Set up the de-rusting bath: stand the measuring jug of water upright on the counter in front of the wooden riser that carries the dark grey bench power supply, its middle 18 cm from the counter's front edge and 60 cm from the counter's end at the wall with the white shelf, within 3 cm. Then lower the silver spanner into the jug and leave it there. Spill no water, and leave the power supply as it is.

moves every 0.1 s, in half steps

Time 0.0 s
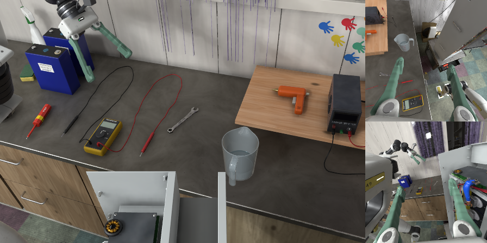C545 R415656323521507597597509478124e339692223 L437659461551573455436497423124e327619525

L500500500500500500460
L510506498500500500460e519510510
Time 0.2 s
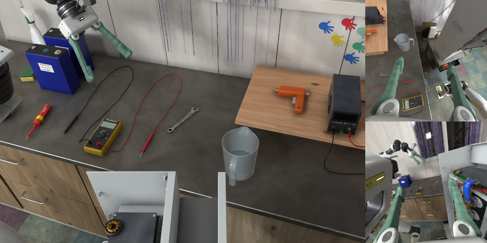C545 R415656323521507597597509478124e339692223 L437659461551573455436497423124e327619525

L525516497499498498460e534518517
L545532496499496498460
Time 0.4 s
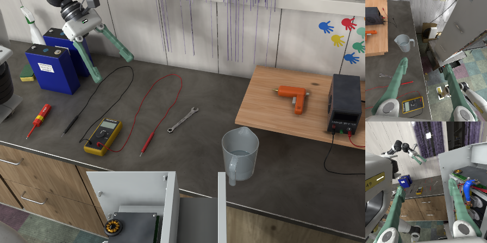C545 R415656323521507597597509478124e339692223 L440662461552573455437497422097e331621527

L563546492499494498460
L576556487499492496460
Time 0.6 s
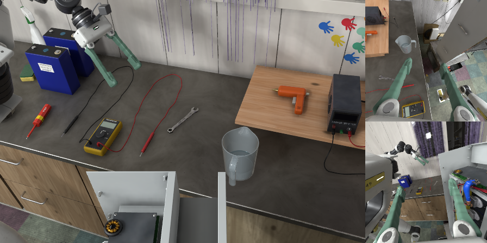C545 R415656323521507597597509478124e339692223 L448667460553572456439497421075e338621529

L580562486498492494460
L578566486498492494467
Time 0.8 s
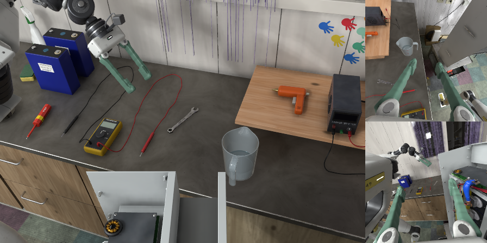C545 R415657323521507597597509478124e339692223 L457674458556571457441497420048e348623532

L576568485498490494500
L572572482498490494500
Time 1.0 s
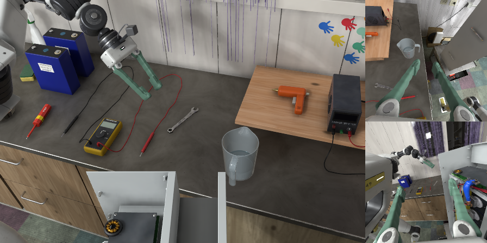C545 R415656323521507597597509478124e339692223 L465682457558569458443498418036e357625533

L572574480498490494500
L567578480498490494500
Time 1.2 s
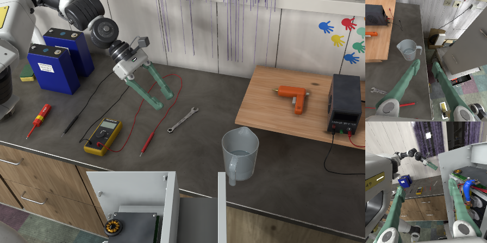C545 R415657323521507597597509478124e339692223 L473690454561568459446498416036e366628534

L565578479497488492500
L559580476497488492500
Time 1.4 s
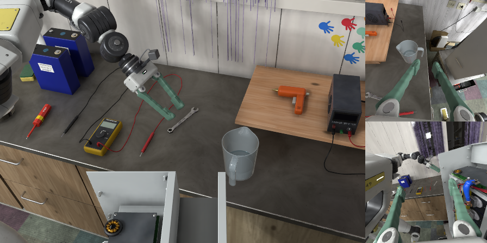C545 R415656323521507597597509478124e339692223 L480699452564566461449498414036e375631534

L557584475497488492500
L554586474497490492500
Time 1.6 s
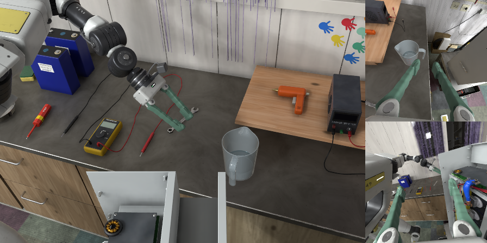C545 R415656323521507597597509478124e339692223 L485706450566565462452498412036e383635533

L549586471500490494500
L547586470500488494500
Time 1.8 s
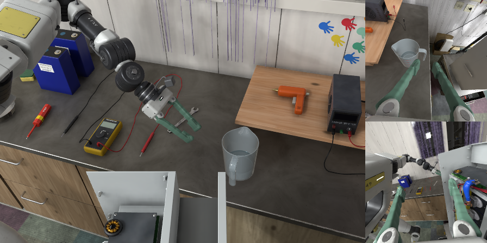C545 R415656323521507597597509478124e339692223 L491718446570563465456499410036e392640531

L545588471497488492500
L544586473497488492500
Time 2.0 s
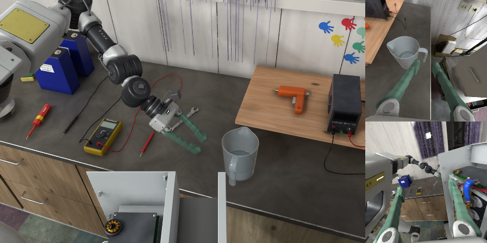C545 R415657323521507597597509478124e339692223 L495725443572561467459499409036e400646528

L544584473499488492500
L536570476500490494500
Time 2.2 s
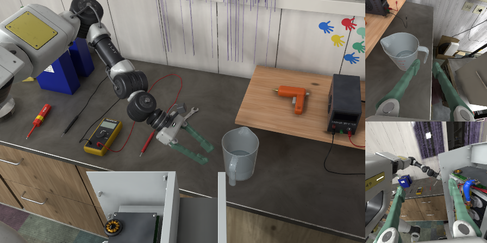C545 R415657323521507597597509478124e339692223 L501737440575559470464500407036e407653524

L525550482499494496500
L514528491499496496500
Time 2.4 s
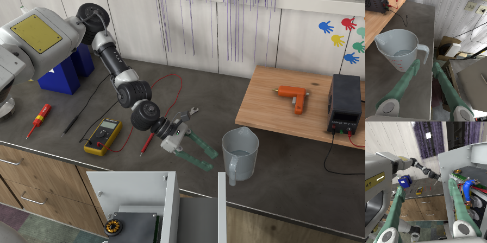C545 R415657323521507597597509478124e339692223 L503741438576558471465500406036e411658522

hold
L500500500
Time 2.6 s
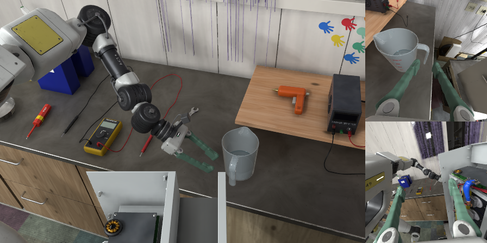C545 R415656323521507597597509478124e339692223 L504742438577557472466500406036e411660521

hold
hold
L509506497e511500494
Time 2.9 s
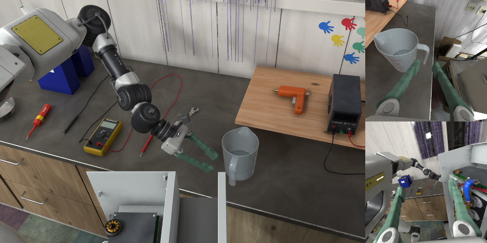C545 R415657323521507597597509478124e339692223 L504742438577557472466500406036e411660521

L521516492
L538526486
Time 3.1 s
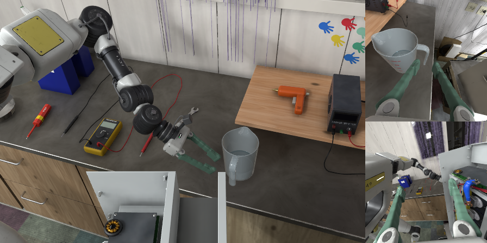C545 R415657323521507597597509478124e339692223 L506743437577557472466500406036e414660519

L549538482
L550540480
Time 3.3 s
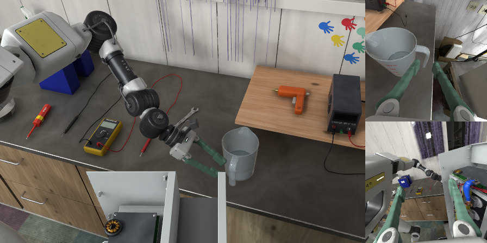C545 R415656323521507597597509478124e339692223 L511748435577557472466500406036e417664516

L547536483
L539528486
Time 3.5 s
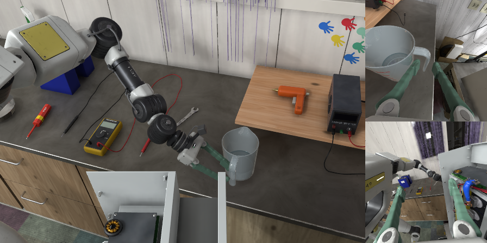C545 R415657323521507597597509478124e340692223 L515751434577557472466500406036e421668513

L530522489
L519514493
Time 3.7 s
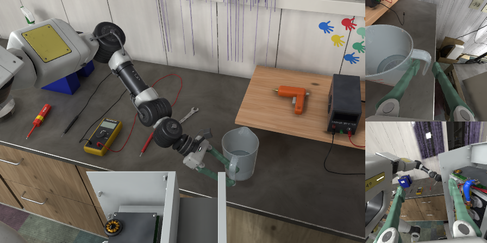C545 R415656323521507597597509478124e339692223 L520754432577557472466500406036e423670510

hold
hold
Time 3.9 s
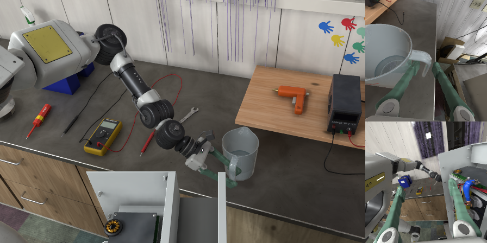C545 R415657323521507597597509478124e339692223 L521755431577557472466500406036e424671509

hold
L500500500
L500500500503500501464
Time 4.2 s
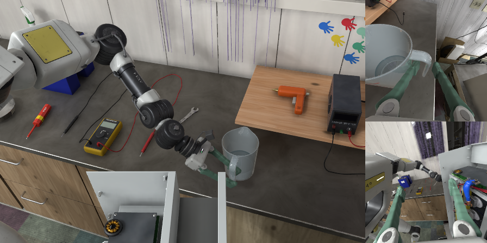C545 R415656323521507597597509478124e339692223 L521755431577557472466500406036e424671509

hold
L500500500500500500500
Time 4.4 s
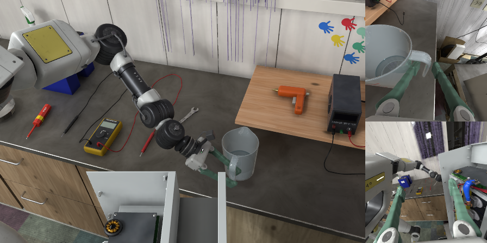C545 R415657323521507597597509478124e339692223 L521755432577558472466501406030e424671509

hold
hold
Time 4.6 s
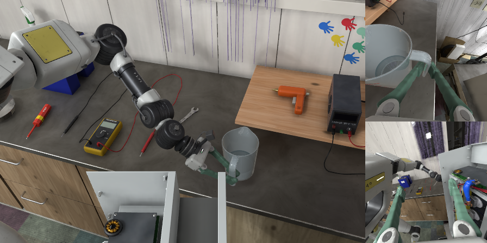C545 R415656323521507597597509478124e339692223 L521755432577558472466500406009e424671509

hold
L500500500502500499500
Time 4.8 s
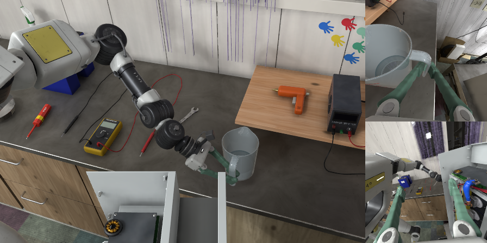C545 R415656323521507597597509478124e339692223 L521755431577558472466500406008e424671509

L501498502508500499500
L501498502517500500500
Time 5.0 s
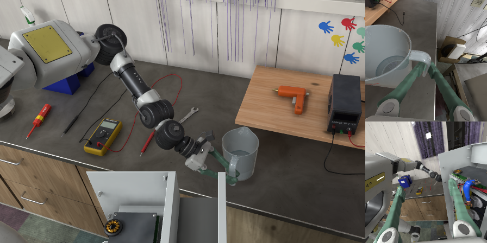C545 R415657323521507597597509478124e339692223 L521755432577558474466503406008e424671509

L501496502525500499500
L500490500530500500500
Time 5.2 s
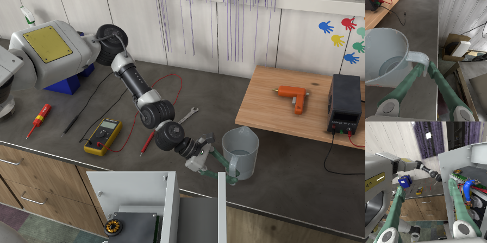C545 R415657323521507597597509478124e339692223 L521755432577560479466511407008e425671508

L500472500525500499500
L503456501517500500500
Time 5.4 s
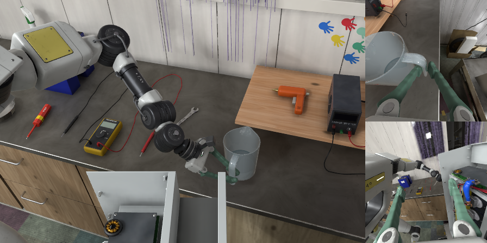C545 R416657323521507597597509478124e340692223 L521753432577562485466520408009e427670507

L501454502e505476502
L498460501e502476506
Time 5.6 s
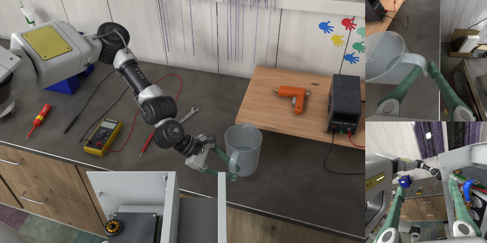C545 R415656323521507597597509478124e339692223 L521748432576563487466522409009e427667507

L500476500
hold
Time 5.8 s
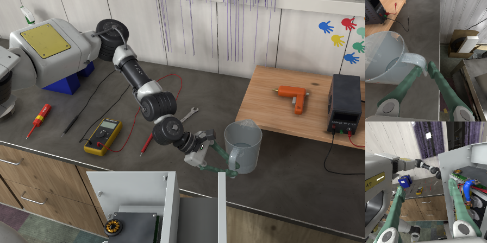C545 R415657323521507597597509478124e339692223 L521745432576563487466522409009e428666507

hold
L498498501504500499500
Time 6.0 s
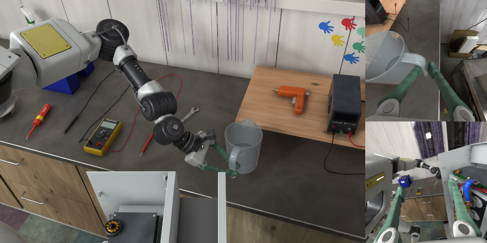C545 R416657323521507597597509478124e339692223 L521745432576563487466522409009e428666507

L498496501506500498500
hold
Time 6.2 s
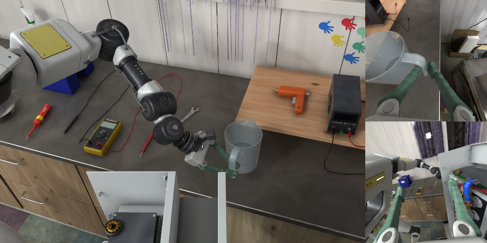C545 R415657323521507597597509478124e339692223 L521745432576563487466523409009e428666507

hold
L516498496
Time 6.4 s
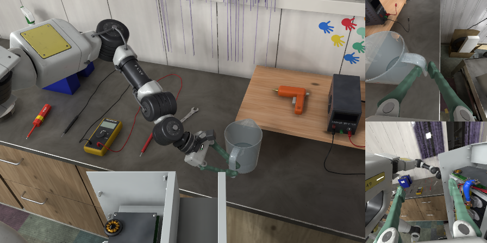C545 R415657323521507597597509478124e339692223 L521745432576563487466523409009e428666507

L538500494
L560500491
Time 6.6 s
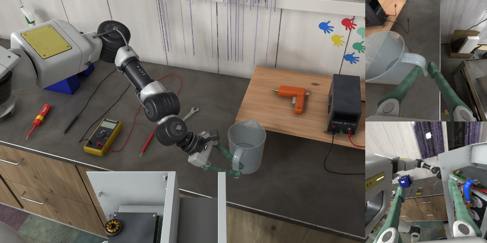C545 R415656323521507597597509478124e339692223 L524745432576563487466523409009e429667505

L573500490503500497500
L581500488
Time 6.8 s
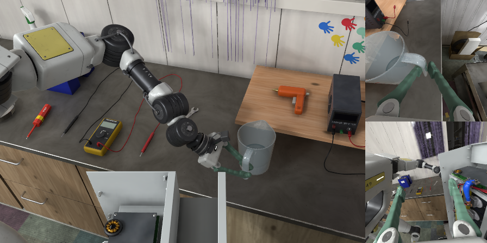C545 R415657323521507597597509478124e339692223 L533746430576563487465523409009e433668501

L583500489
L585500488
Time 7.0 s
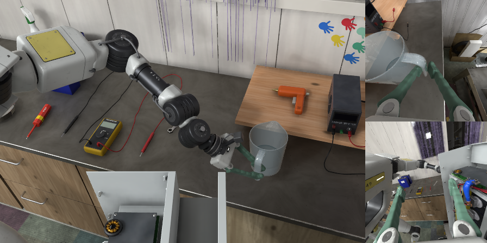C545 R415657323521507597597509478124e339692223 L543746429577563487465523409009e437670496

L583500487
L583498487
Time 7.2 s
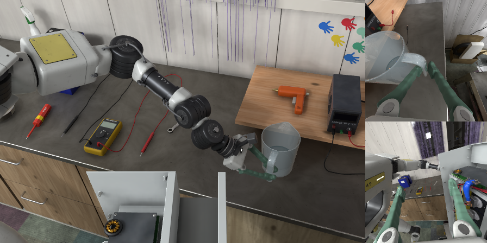C545 R415657323521507597597509478124e339692223 L552747428577563487465523409009e441671489

L585498488e540504428
L583500489e541504419
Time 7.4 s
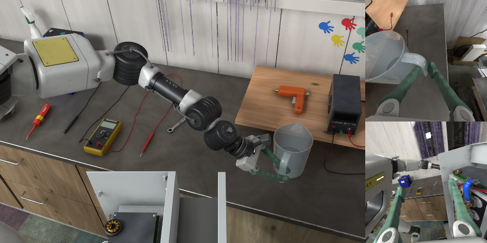C545 R415657323521507597597509478124e339692223 L561748426576563486465523409009e445672482

L579500488
L554512491
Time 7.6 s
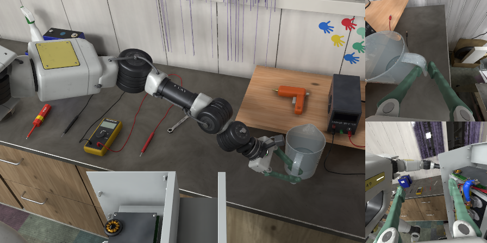C545 R416656323521507597597509478124e339692223 L570748425576563486465523409009e449673472

L528526496
L511530500501498497500
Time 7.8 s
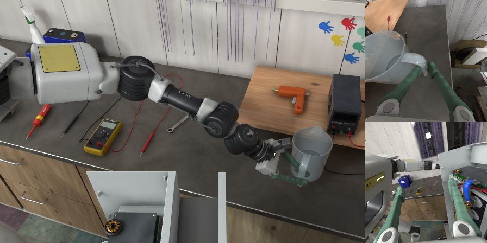C545 R416657323521507597597509478124e339692223 L574751425577563487465523409009e450675467

L502524499495500498500
L499512498484500497500
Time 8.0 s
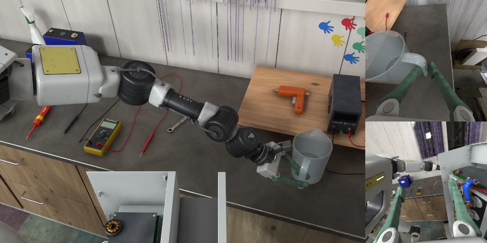C545 R416657323521507597597509478124e339692223 L574754424577562485465521408009e450677465

L497506499474500499500
L498504501472500500500
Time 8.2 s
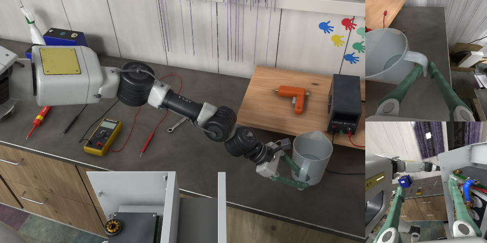C545 R415657323521507597597509478124e339692223 L574755424577561481465515407009e449679467

L498504501477498500500
L500504500485498501500
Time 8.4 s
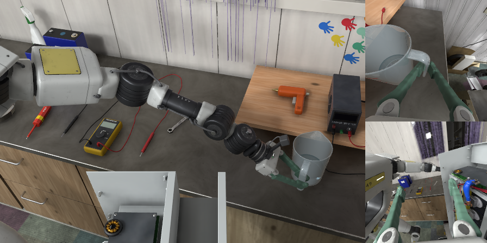C545 R415656323521507597597509478124e339692223 L574755424577558474465504406009e448680468

hold
hold
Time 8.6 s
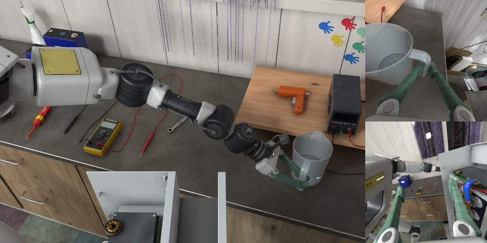C545 R415657323521507597597509478124e339692223 L574755424577557472465502406008e448680468

L498504501497500503527
hold
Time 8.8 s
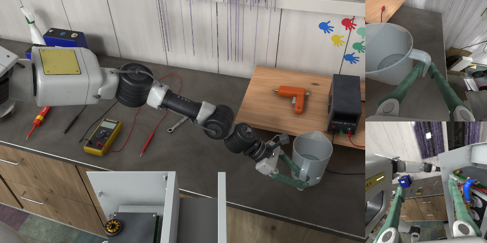C545 R415657323521507597597509478124e339692223 L574755424577558472465501406008e448680468

hold
L502500499499498498500
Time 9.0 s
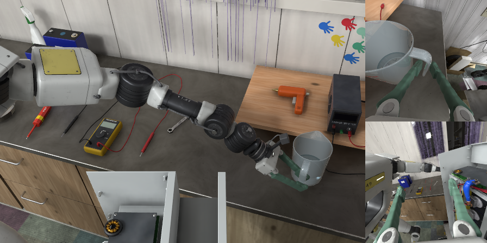C545 R415657323521507597597509478124e339692223 L574755424576558472465500406029e448680468

hold
L500500500500500500500
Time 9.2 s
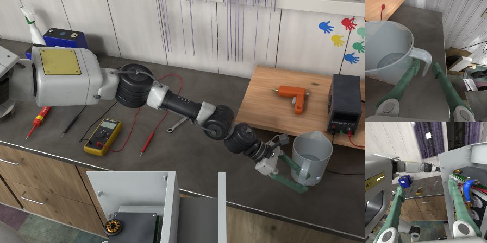C545 R415657323521507597597509478124e339692223 L574756424577557472466500406036e448681468

L498496501
L485488505
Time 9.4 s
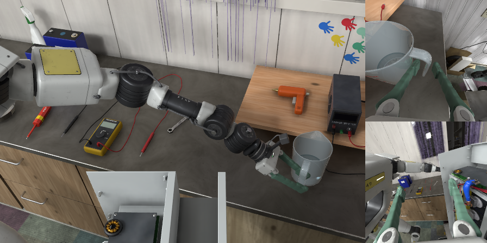C545 R415657323521507597597509478124e339692223 L574755424577558472466500406036e448681468

L470478511
L453470517500498500500
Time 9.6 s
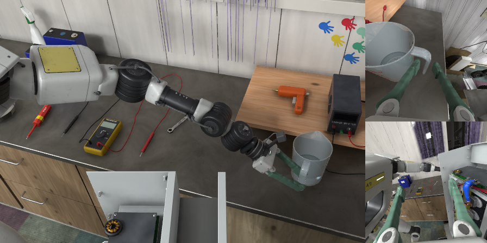C545 R415657323521507597597509478124e339692223 L571753425577558472466500406036e446679474

L441466519500494500500
L428472518501486502500
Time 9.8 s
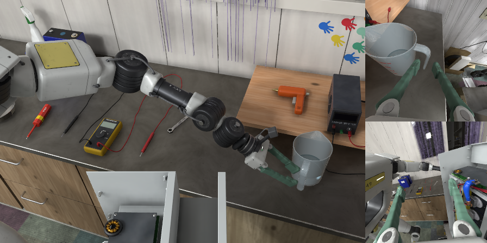C545 R415656323521507597597509478124e339692223 L564749427578557474468500405036e442677483

L416482514499478503500
L404488512499472503500
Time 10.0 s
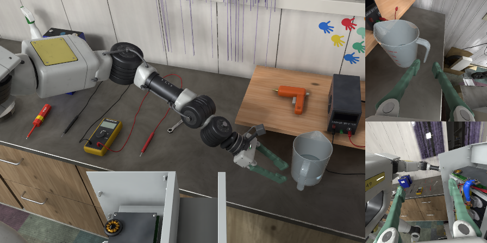C545 R415656323521507597597509478124e339692223 L555747429579558481476500403036e438676491

L399494514501466504500
L397494514501464504500e482496526
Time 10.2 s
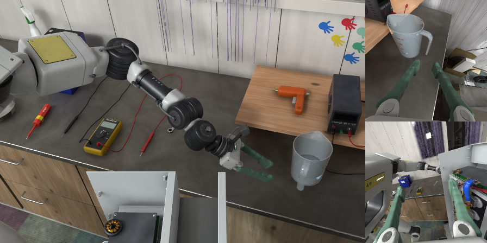C545 R415657323521507597597509478124e339692223 L547746430580559488485500401036e434675496

L395494515499462504500
L402496519499466503500
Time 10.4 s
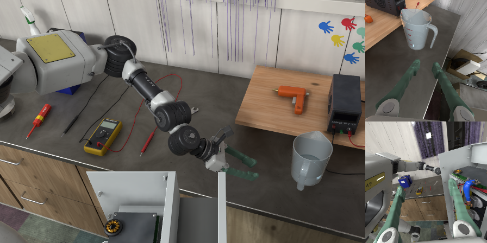C545 R415657323521507598597509478124e339692223 L532745432580560502502500400036e433675498

L418500521501470502500
L428504524501472504500
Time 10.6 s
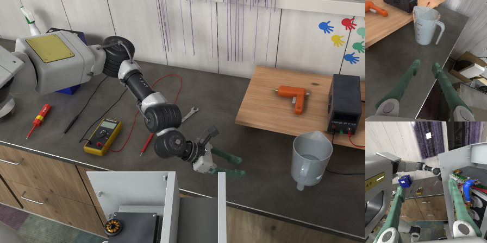C545 R415656323521507597597509478124e339692223 L523744434579560510513499401036e431677499

L441504524501478502500
L456504525501484502500
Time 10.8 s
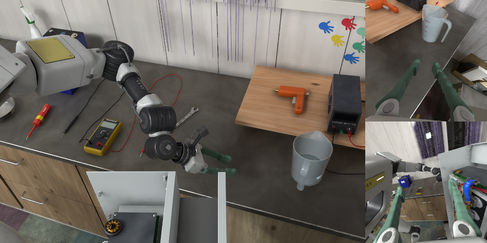C545 R415657323521507597597509478124e339692223 L516744437578561517521499402036e430680499

L466506523501486502500
L468508522501486502500
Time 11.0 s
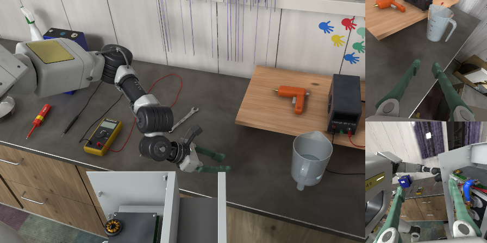C545 R415656323521507597597509478124e339692223 L513744439577561519525499403036e428684499

L467508521501486502500
L470506522501488502500
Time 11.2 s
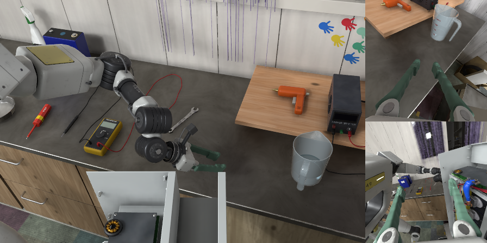C545 R415656323521507597597509478124e339692223 L509745441576561523529499404036e426691496

L473508525501488502500
L476512528501488502500
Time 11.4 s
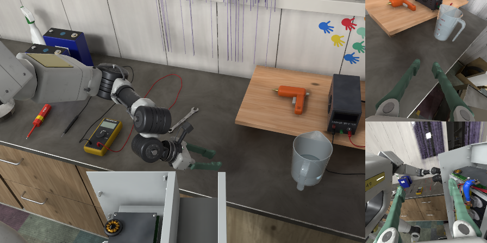C545 R415656323521507597597509478124e339692223 L505745444574562526534499406036e421700493

L475514530501488502500
L475512530503488501500e439562486
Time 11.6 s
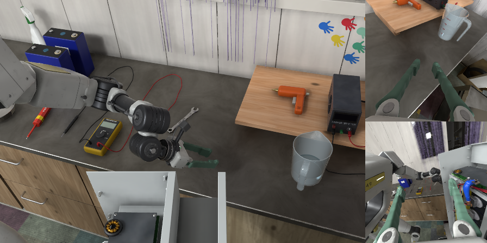C545 R415657323521507597597509478124e339692223 L502746447573562529537499407036e414709490

L474510529502490499500e447540496
L468510540500488500500e447526513
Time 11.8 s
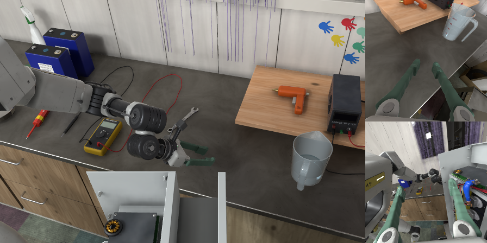C545 R415656323521507597597509478124e339692223 L499747450572562532541500409036e408714490

L454516566500484500500e438508540
L444520584500480500500e432490559
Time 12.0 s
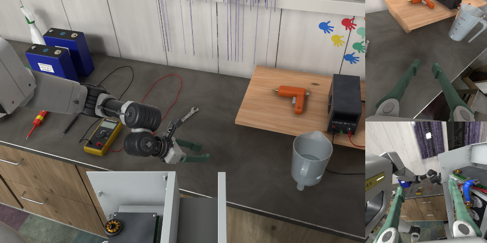C545 R415656323521507597597509478124e339692223 L494749457569563536546500411036e401715493

L443522589501480502500e433486556
L443522589501480502500e439484548
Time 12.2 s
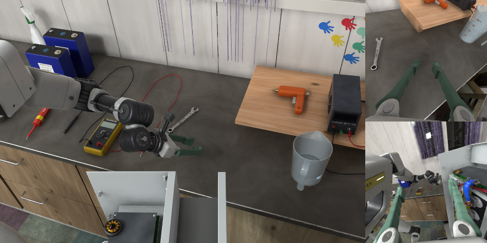C545 R415656323521507597597509478124e339692223 L488751467566563541553500415036e394714500

L443520589500480500500e444480546
L443520589500480500500e447474547
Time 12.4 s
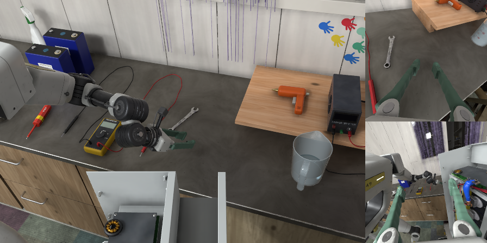C545 R415657323521507597597509478124e339692223 L481753477563563546559500419036e387711505

L443522589501478502500e448470544
L445522588499478503500e454464544
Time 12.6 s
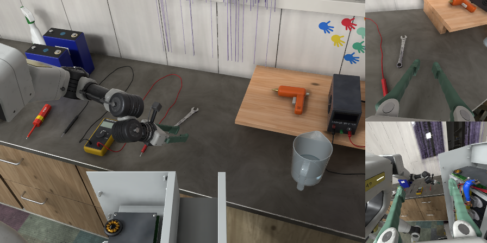C545 R415656323521507597597509478124e339692223 L475756487559564550565500424036e382707511

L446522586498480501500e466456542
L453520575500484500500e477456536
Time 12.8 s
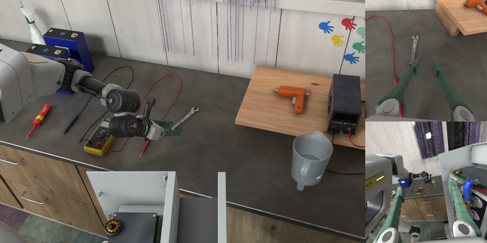C545 R415656323521507597597509478124e339692223 L469758496555564554571499429036e378701516

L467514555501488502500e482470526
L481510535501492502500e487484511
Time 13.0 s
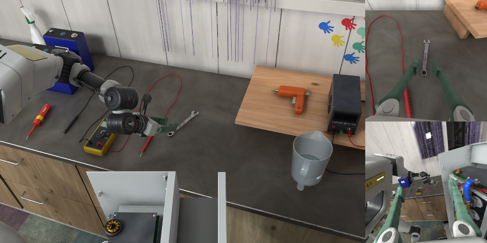C545 R415657323521507597597509478124e339692223 L465759502552564556574500432036e377696520

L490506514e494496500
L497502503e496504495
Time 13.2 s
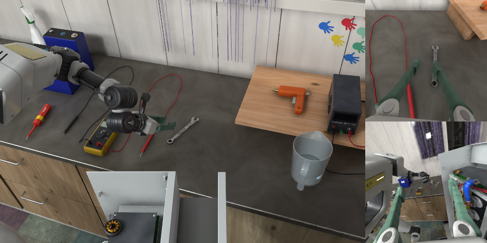C545 R415656323521507597597509478124e339692223 L464760504551564557575500433036e376695521

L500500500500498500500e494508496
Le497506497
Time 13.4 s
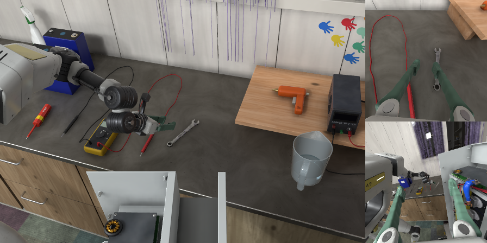C545 R415656323521507597597509478124e339692223 L464760504551564557575500434036e376695521

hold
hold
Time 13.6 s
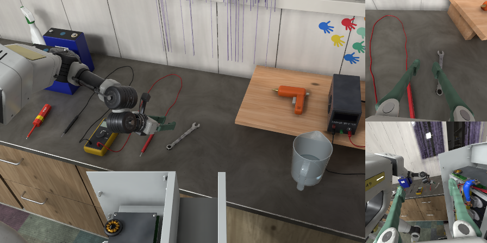C545 R415656323521507597597509478124e339692223 L464760504550564557575500434036e376696520

L499504481500502500500
L500508460
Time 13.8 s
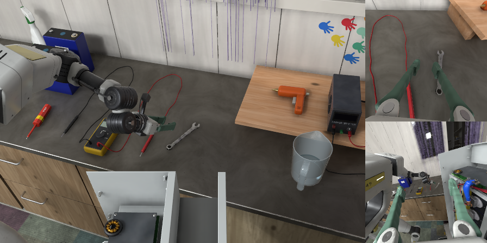C545 R415656323521507597597509478124e339692223 L464760503551564557575500434036e376697519

L498512437500504500500
L499516422500506500500
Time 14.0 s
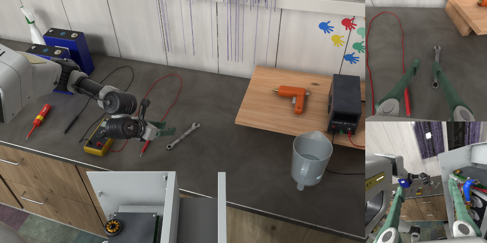C545 R415656323521507597597509478124e339692223 L463762496551565556574500433036e374704515

L504524430
L511530447500504500500
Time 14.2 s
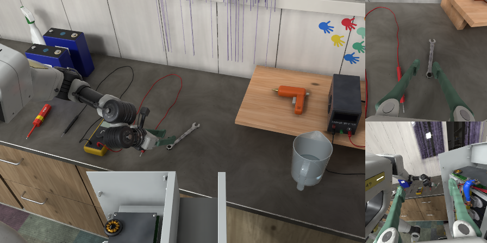C545 R415656323521507597597509478124e339692223 L464764488552565556573500432036e377709510

L509534473
L505532496
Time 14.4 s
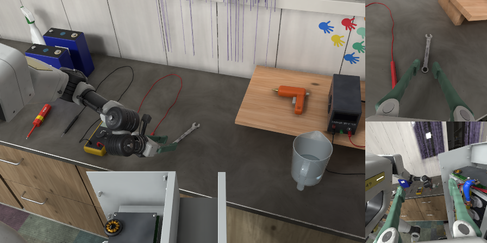C545 R415657323521507597597509478124e339692223 L465768485553564555572500431036e382708509

L501520504
L501506502
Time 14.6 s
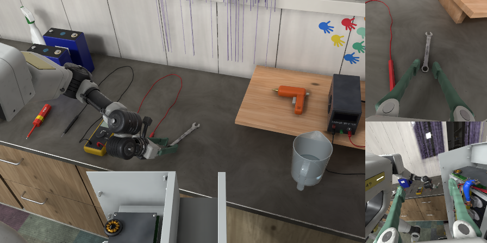C545 R415656323521507597597509478124e339692223 L465770485553564555572500431035e385706511

hold
hold
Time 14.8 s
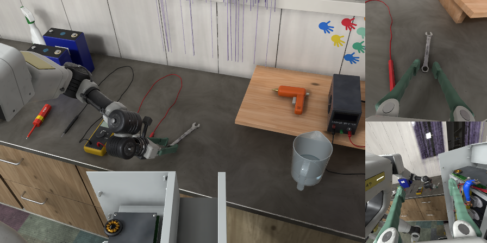C545 R415656323521507597597509478124e339692223 L465770485553564555572500431035e385706511

L501504502500500500490
L501504502500500500490
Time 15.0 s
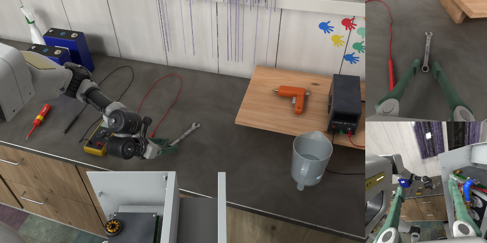C545 R415656323521507597597509478124e339692223 L465770485553564555572500431035e385706511

L501504502500500500490
L501504502498500501471
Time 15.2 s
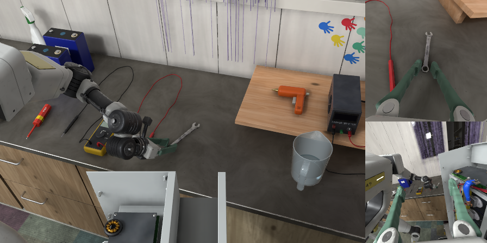C545 R415657323521507597597509478124e339692223 L465770485553564555572500431024e385706511

hold
L500504500500500500500
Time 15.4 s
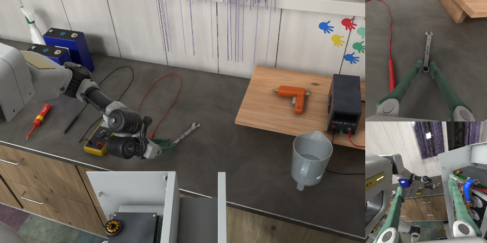C545 R415656323521507597597509478124e339692223 L465770485553565555572500431018e385706511

hold
hold
L500500500
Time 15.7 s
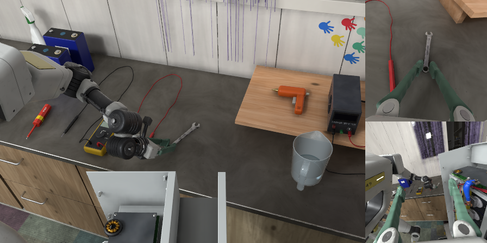C545 R415656323521507597597509478124e339692223 L465770485553564555572500431017e385705511

L502486499
L503466501
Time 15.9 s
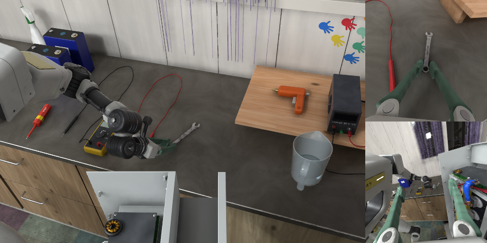C545 R415657323521507597597509478124e339692223 L465769485553565555572500431017e384707510

L507440506e440538481
L513422512e435546468
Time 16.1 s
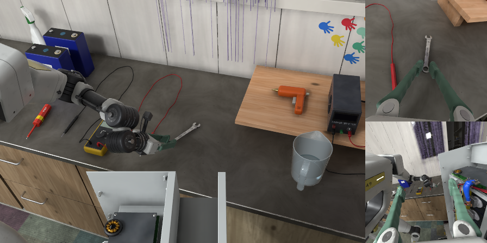C545 R415657323521507597597509478124e339692223 L466763486553565555572500431017e377711508

L520412518
L527410520
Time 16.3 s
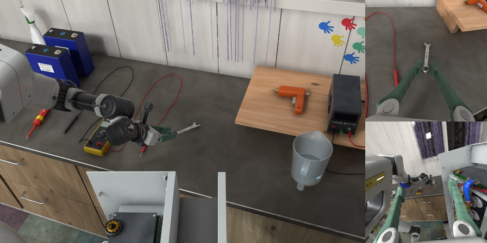C545 R415656323521507597597509478124e339692223 L468754488553566554572500431017e369719501

L537410514501504497500
L546410504502508499500
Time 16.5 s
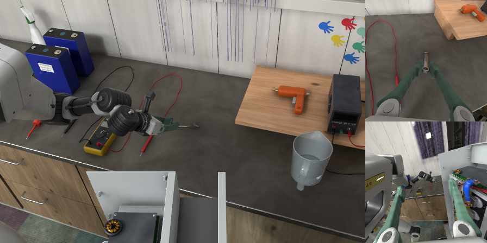C545 R415656323521507597597509478124e339692223 L472744490553566553571500430017e368727491

L556416490504512499500
L566424478503514497500
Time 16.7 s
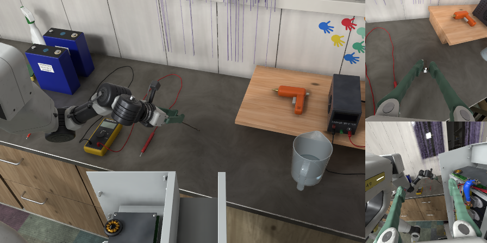C545 R415656323521507597597509478124e339692223 L476737490554566552569500428017e373732480

L574432471501518497500
L579438465500520500500
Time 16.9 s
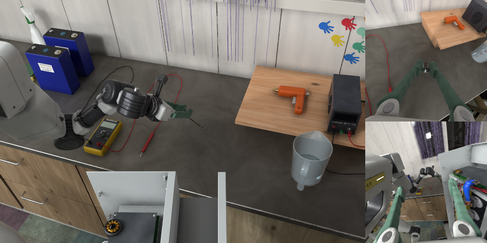C545 R415656323521507597597509478124e339692223 L486728486559565548563500422017e382734472

L579438460500520500500
L577438461500520500500
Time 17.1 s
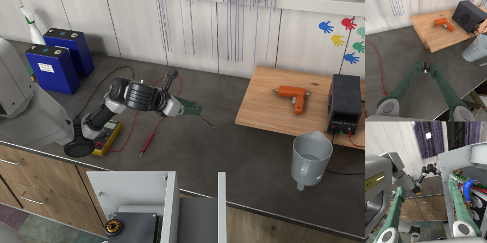C545 R415656323521507597597509478124e339692223 L495721482562566543557500418017e393733464

L576440464499522498500
L578440463499522498500
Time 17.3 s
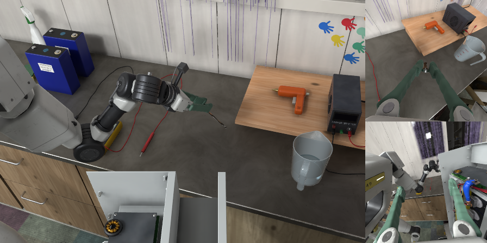C545 R415657323521507597597509478124e339692223 L503714478565566538550500413017e403731458

L577440461500520500500
L577442461500520500500
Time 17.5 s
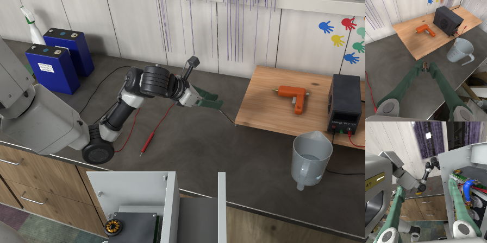C545 R415656323521507597597509478124e339692223 L512708474567567532543500410017e412727452

L579446460499520498500
L581450460499520498500
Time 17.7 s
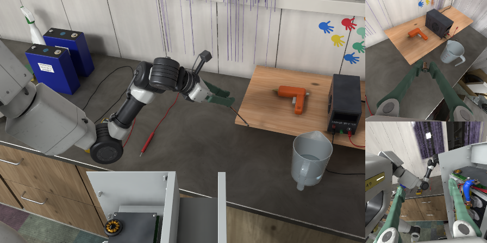C545 R415657323521507597597509478124e339692223 L519703470569567528538500408017e421722449

L583456459502520499500
L587460458500520500500
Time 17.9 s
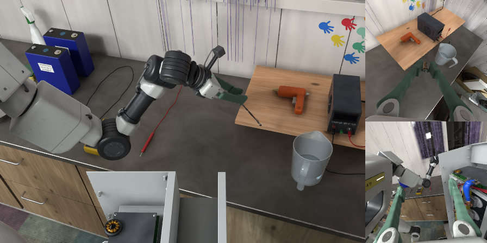C545 R415656323521507597597509478124e339692223 L530697465571567522529501404017e428716448

L589466457499520498500
L591472456499518498500
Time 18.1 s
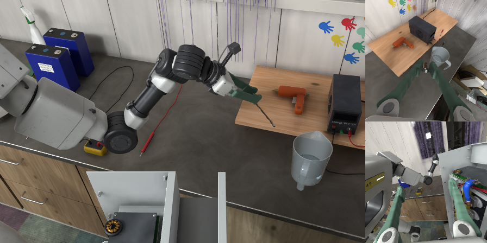C545 R415656323521507597597509478124e339692223 L538694461572567518524500403017e434709449

L590478454499518498500
L590484454499518498500
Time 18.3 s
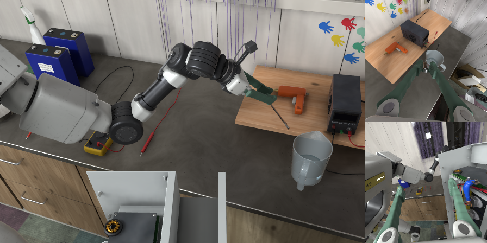C545 R415656323521507597597509478124e339692223 L550690455573567512516501401017e440702452

L588490455497518499500
L583494459497516499500
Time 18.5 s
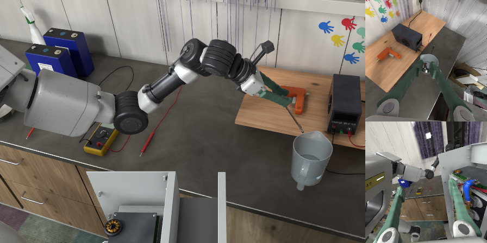C545 R415657323521507597597509478124e339692223 L560689450573568507509500400017e444694455

L564498470499512498500
L542500480499508498500
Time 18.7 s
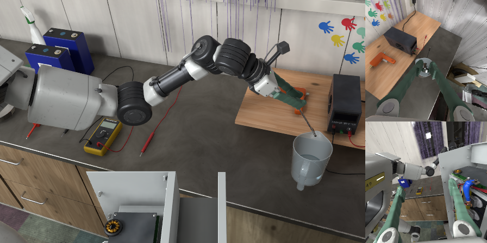C545 R415657323521507597597509478124e339692223 L567688448574568504506500400017e448687456

L521502488
hold
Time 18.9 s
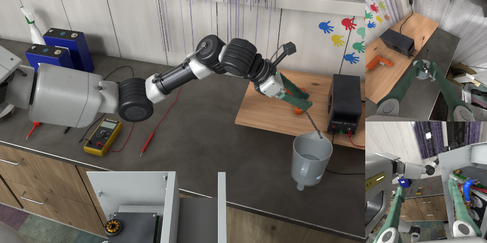C545 R415657323521507597597509478124e339692223 L571688446574567502503500400017e449685457

hold
hold
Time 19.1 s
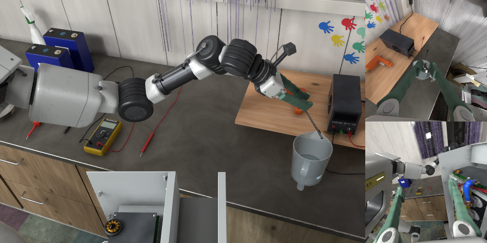C545 R415657323521507597597509478124e339692223 L571689446574567502503500400017e449685457

L500520500501500502500
L500542500499500504500
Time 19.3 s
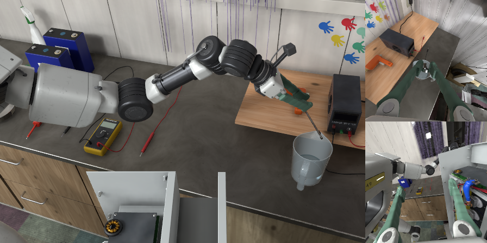C545 R415656323521507597597509478124e339692223 L571690446574568502503500400017e448686457

L500564500500500506500
L499580503501500508500
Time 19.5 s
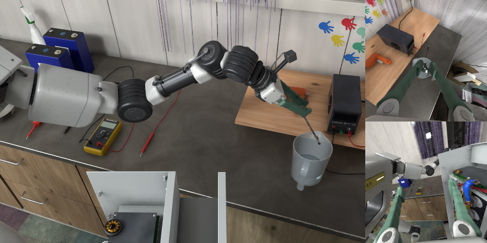C545 R415656323521507597597509478124e339692223 L571697446572569502503500400017e447687458

L498588501500500511500
L500588500500500511500
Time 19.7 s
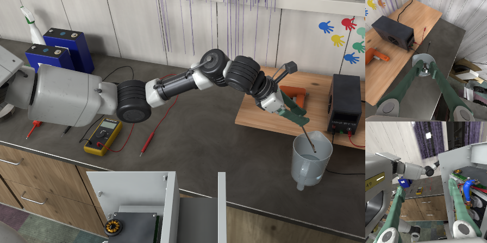C545 R415657323521507597597509478124e339692223 L571707446569572502503500400017e446689459

L500590500499500509500
L500586500499500509500
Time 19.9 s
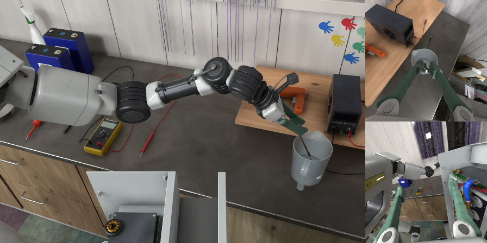C545 R415657323521507597597509478124e339692223 L571717446566575502503500400017e446690459

L501570502
L501552502501500502500
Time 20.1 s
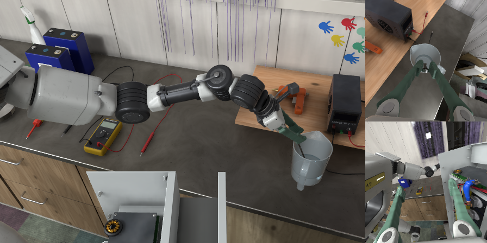C545 R415657323521507597597509478124e339692223 L571725446564576502503500400017e445691459

L500540500
L502532499
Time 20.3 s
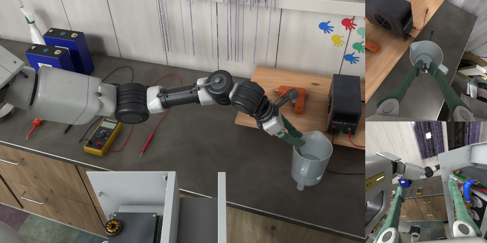C545 R415656323521507597597509478124e339692223 L571730446564577502503500400017e445692459

L502518499
hold
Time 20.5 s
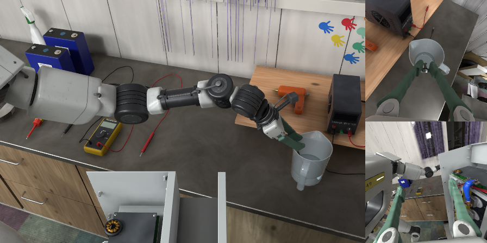C545 R415657323521507597597509478124e339692223 L571732446564577502503500400017e445692460

hold
L500498500500500500512
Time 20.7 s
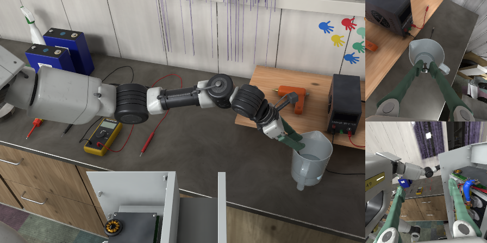C545 R415656323521507597597509478124e339692223 L571732446564577502503500400017e444692460

hold
hold
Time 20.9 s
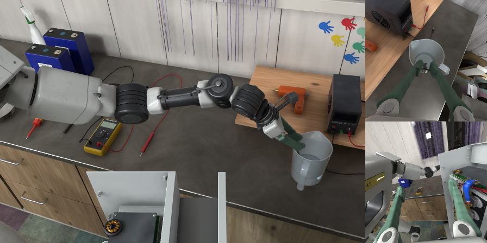C545 R415656323521507597597509478124e339692223 L571732446564577502503500400019e445692460

hold
L497498499
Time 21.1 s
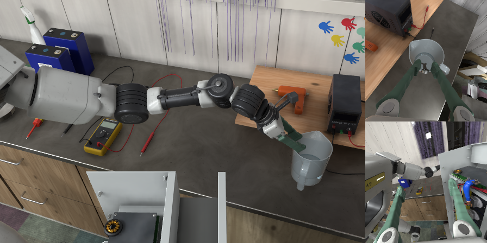C545 R415656323521507597597509478124e339692223 L571732446564577502503500400029e445692460

L496486499e498506494
L494470500
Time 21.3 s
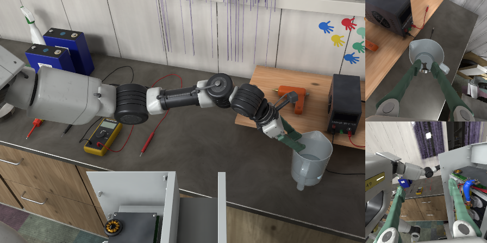C545 R415656323521507597597509478124e339692223 L571731446564577502503500400029e444692459

L485454499
L474446499501500497500
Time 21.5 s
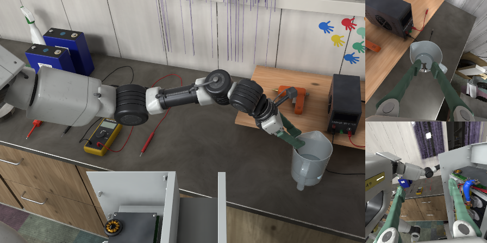C545 R415657323521507597597509478124e339692223 L569726446564576502503500400029e444693459

L457446499499500492500
L442450498500500487500
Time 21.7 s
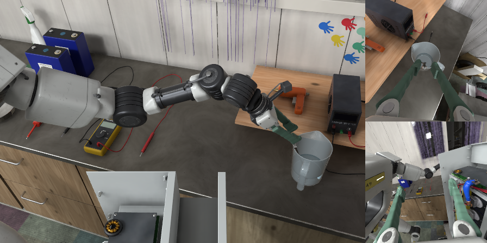C545 R415657323521507597597509478124e339692223 L566721445566575502503500400029e441697460

L429452498500500483500
L423454498501500480500e442572500
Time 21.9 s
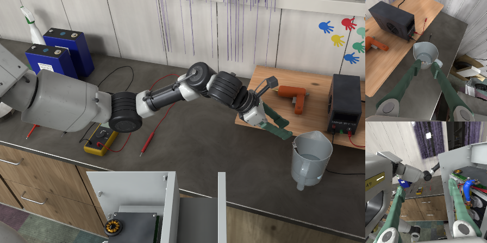C545 R415657323521507597597509478124e339692223 L557714445572570502503500400029e436704462

L423456498501500480500
L429460498500500483500
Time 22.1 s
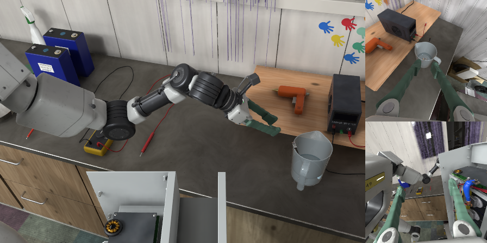C545 R415657323521507597597509478124e339692223 L551710445576565502503500400029e429712461

L444470499500500487500
L461480499499500492500
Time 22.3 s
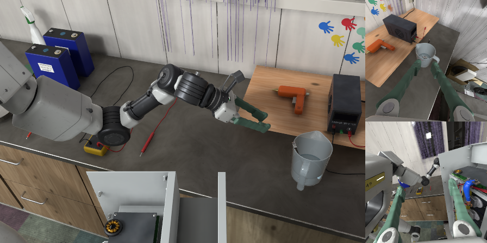C545 R415656323521507597597509478124e339692223 L542705445580559502503500400029e425716460

L481490501501500496500
hold
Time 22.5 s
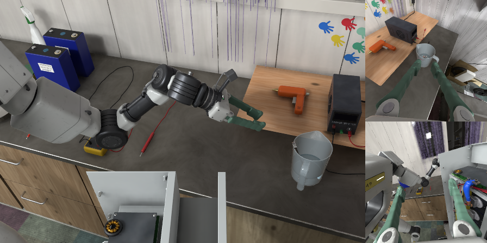C545 R415656323521507597597509478124e339692223 L539704445582558502503500400029e423718460

hold
hold
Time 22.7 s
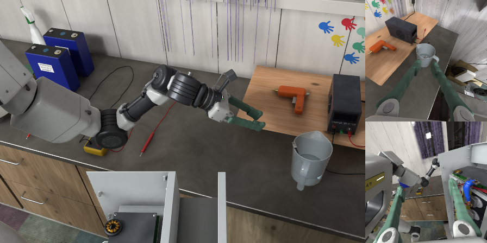C545 R415656323521507597597509478124e339692223 L539704445582558502503500400029e423717460

L499500498
hold
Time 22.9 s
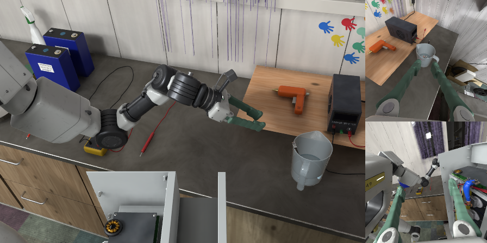C545 R415656323521507597597509478124e339692223 L539704445582558502503500400029e423718459

hold
hold
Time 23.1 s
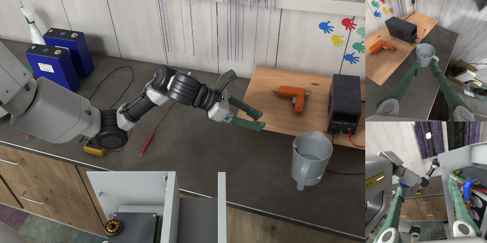C545 R415656323521507597597509478124e339692223 L539704445582558502503500400029e423718459

hold
hold
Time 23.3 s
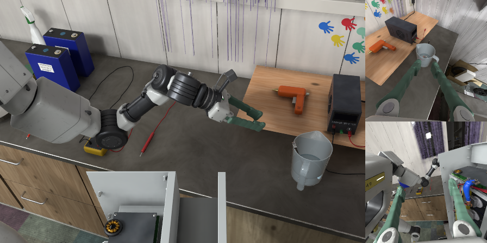C545 R415657323521507597597509478124e339692223 L539704445582558502503500400029e423718459

hold
hold
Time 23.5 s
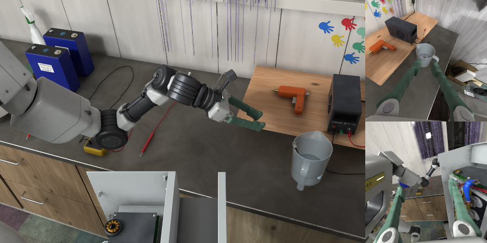C545 R415657323521507597597509478124e339692223 L539704445582558502503500400029e423718459

hold
hold
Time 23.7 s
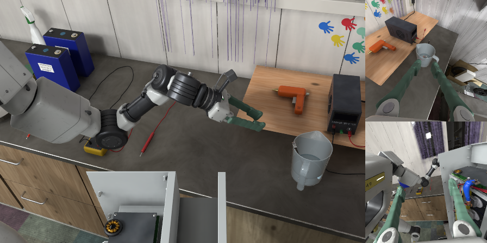C545 R415657323521507597597509478124e339692223 L539704445582558502503500400029e423718459

done
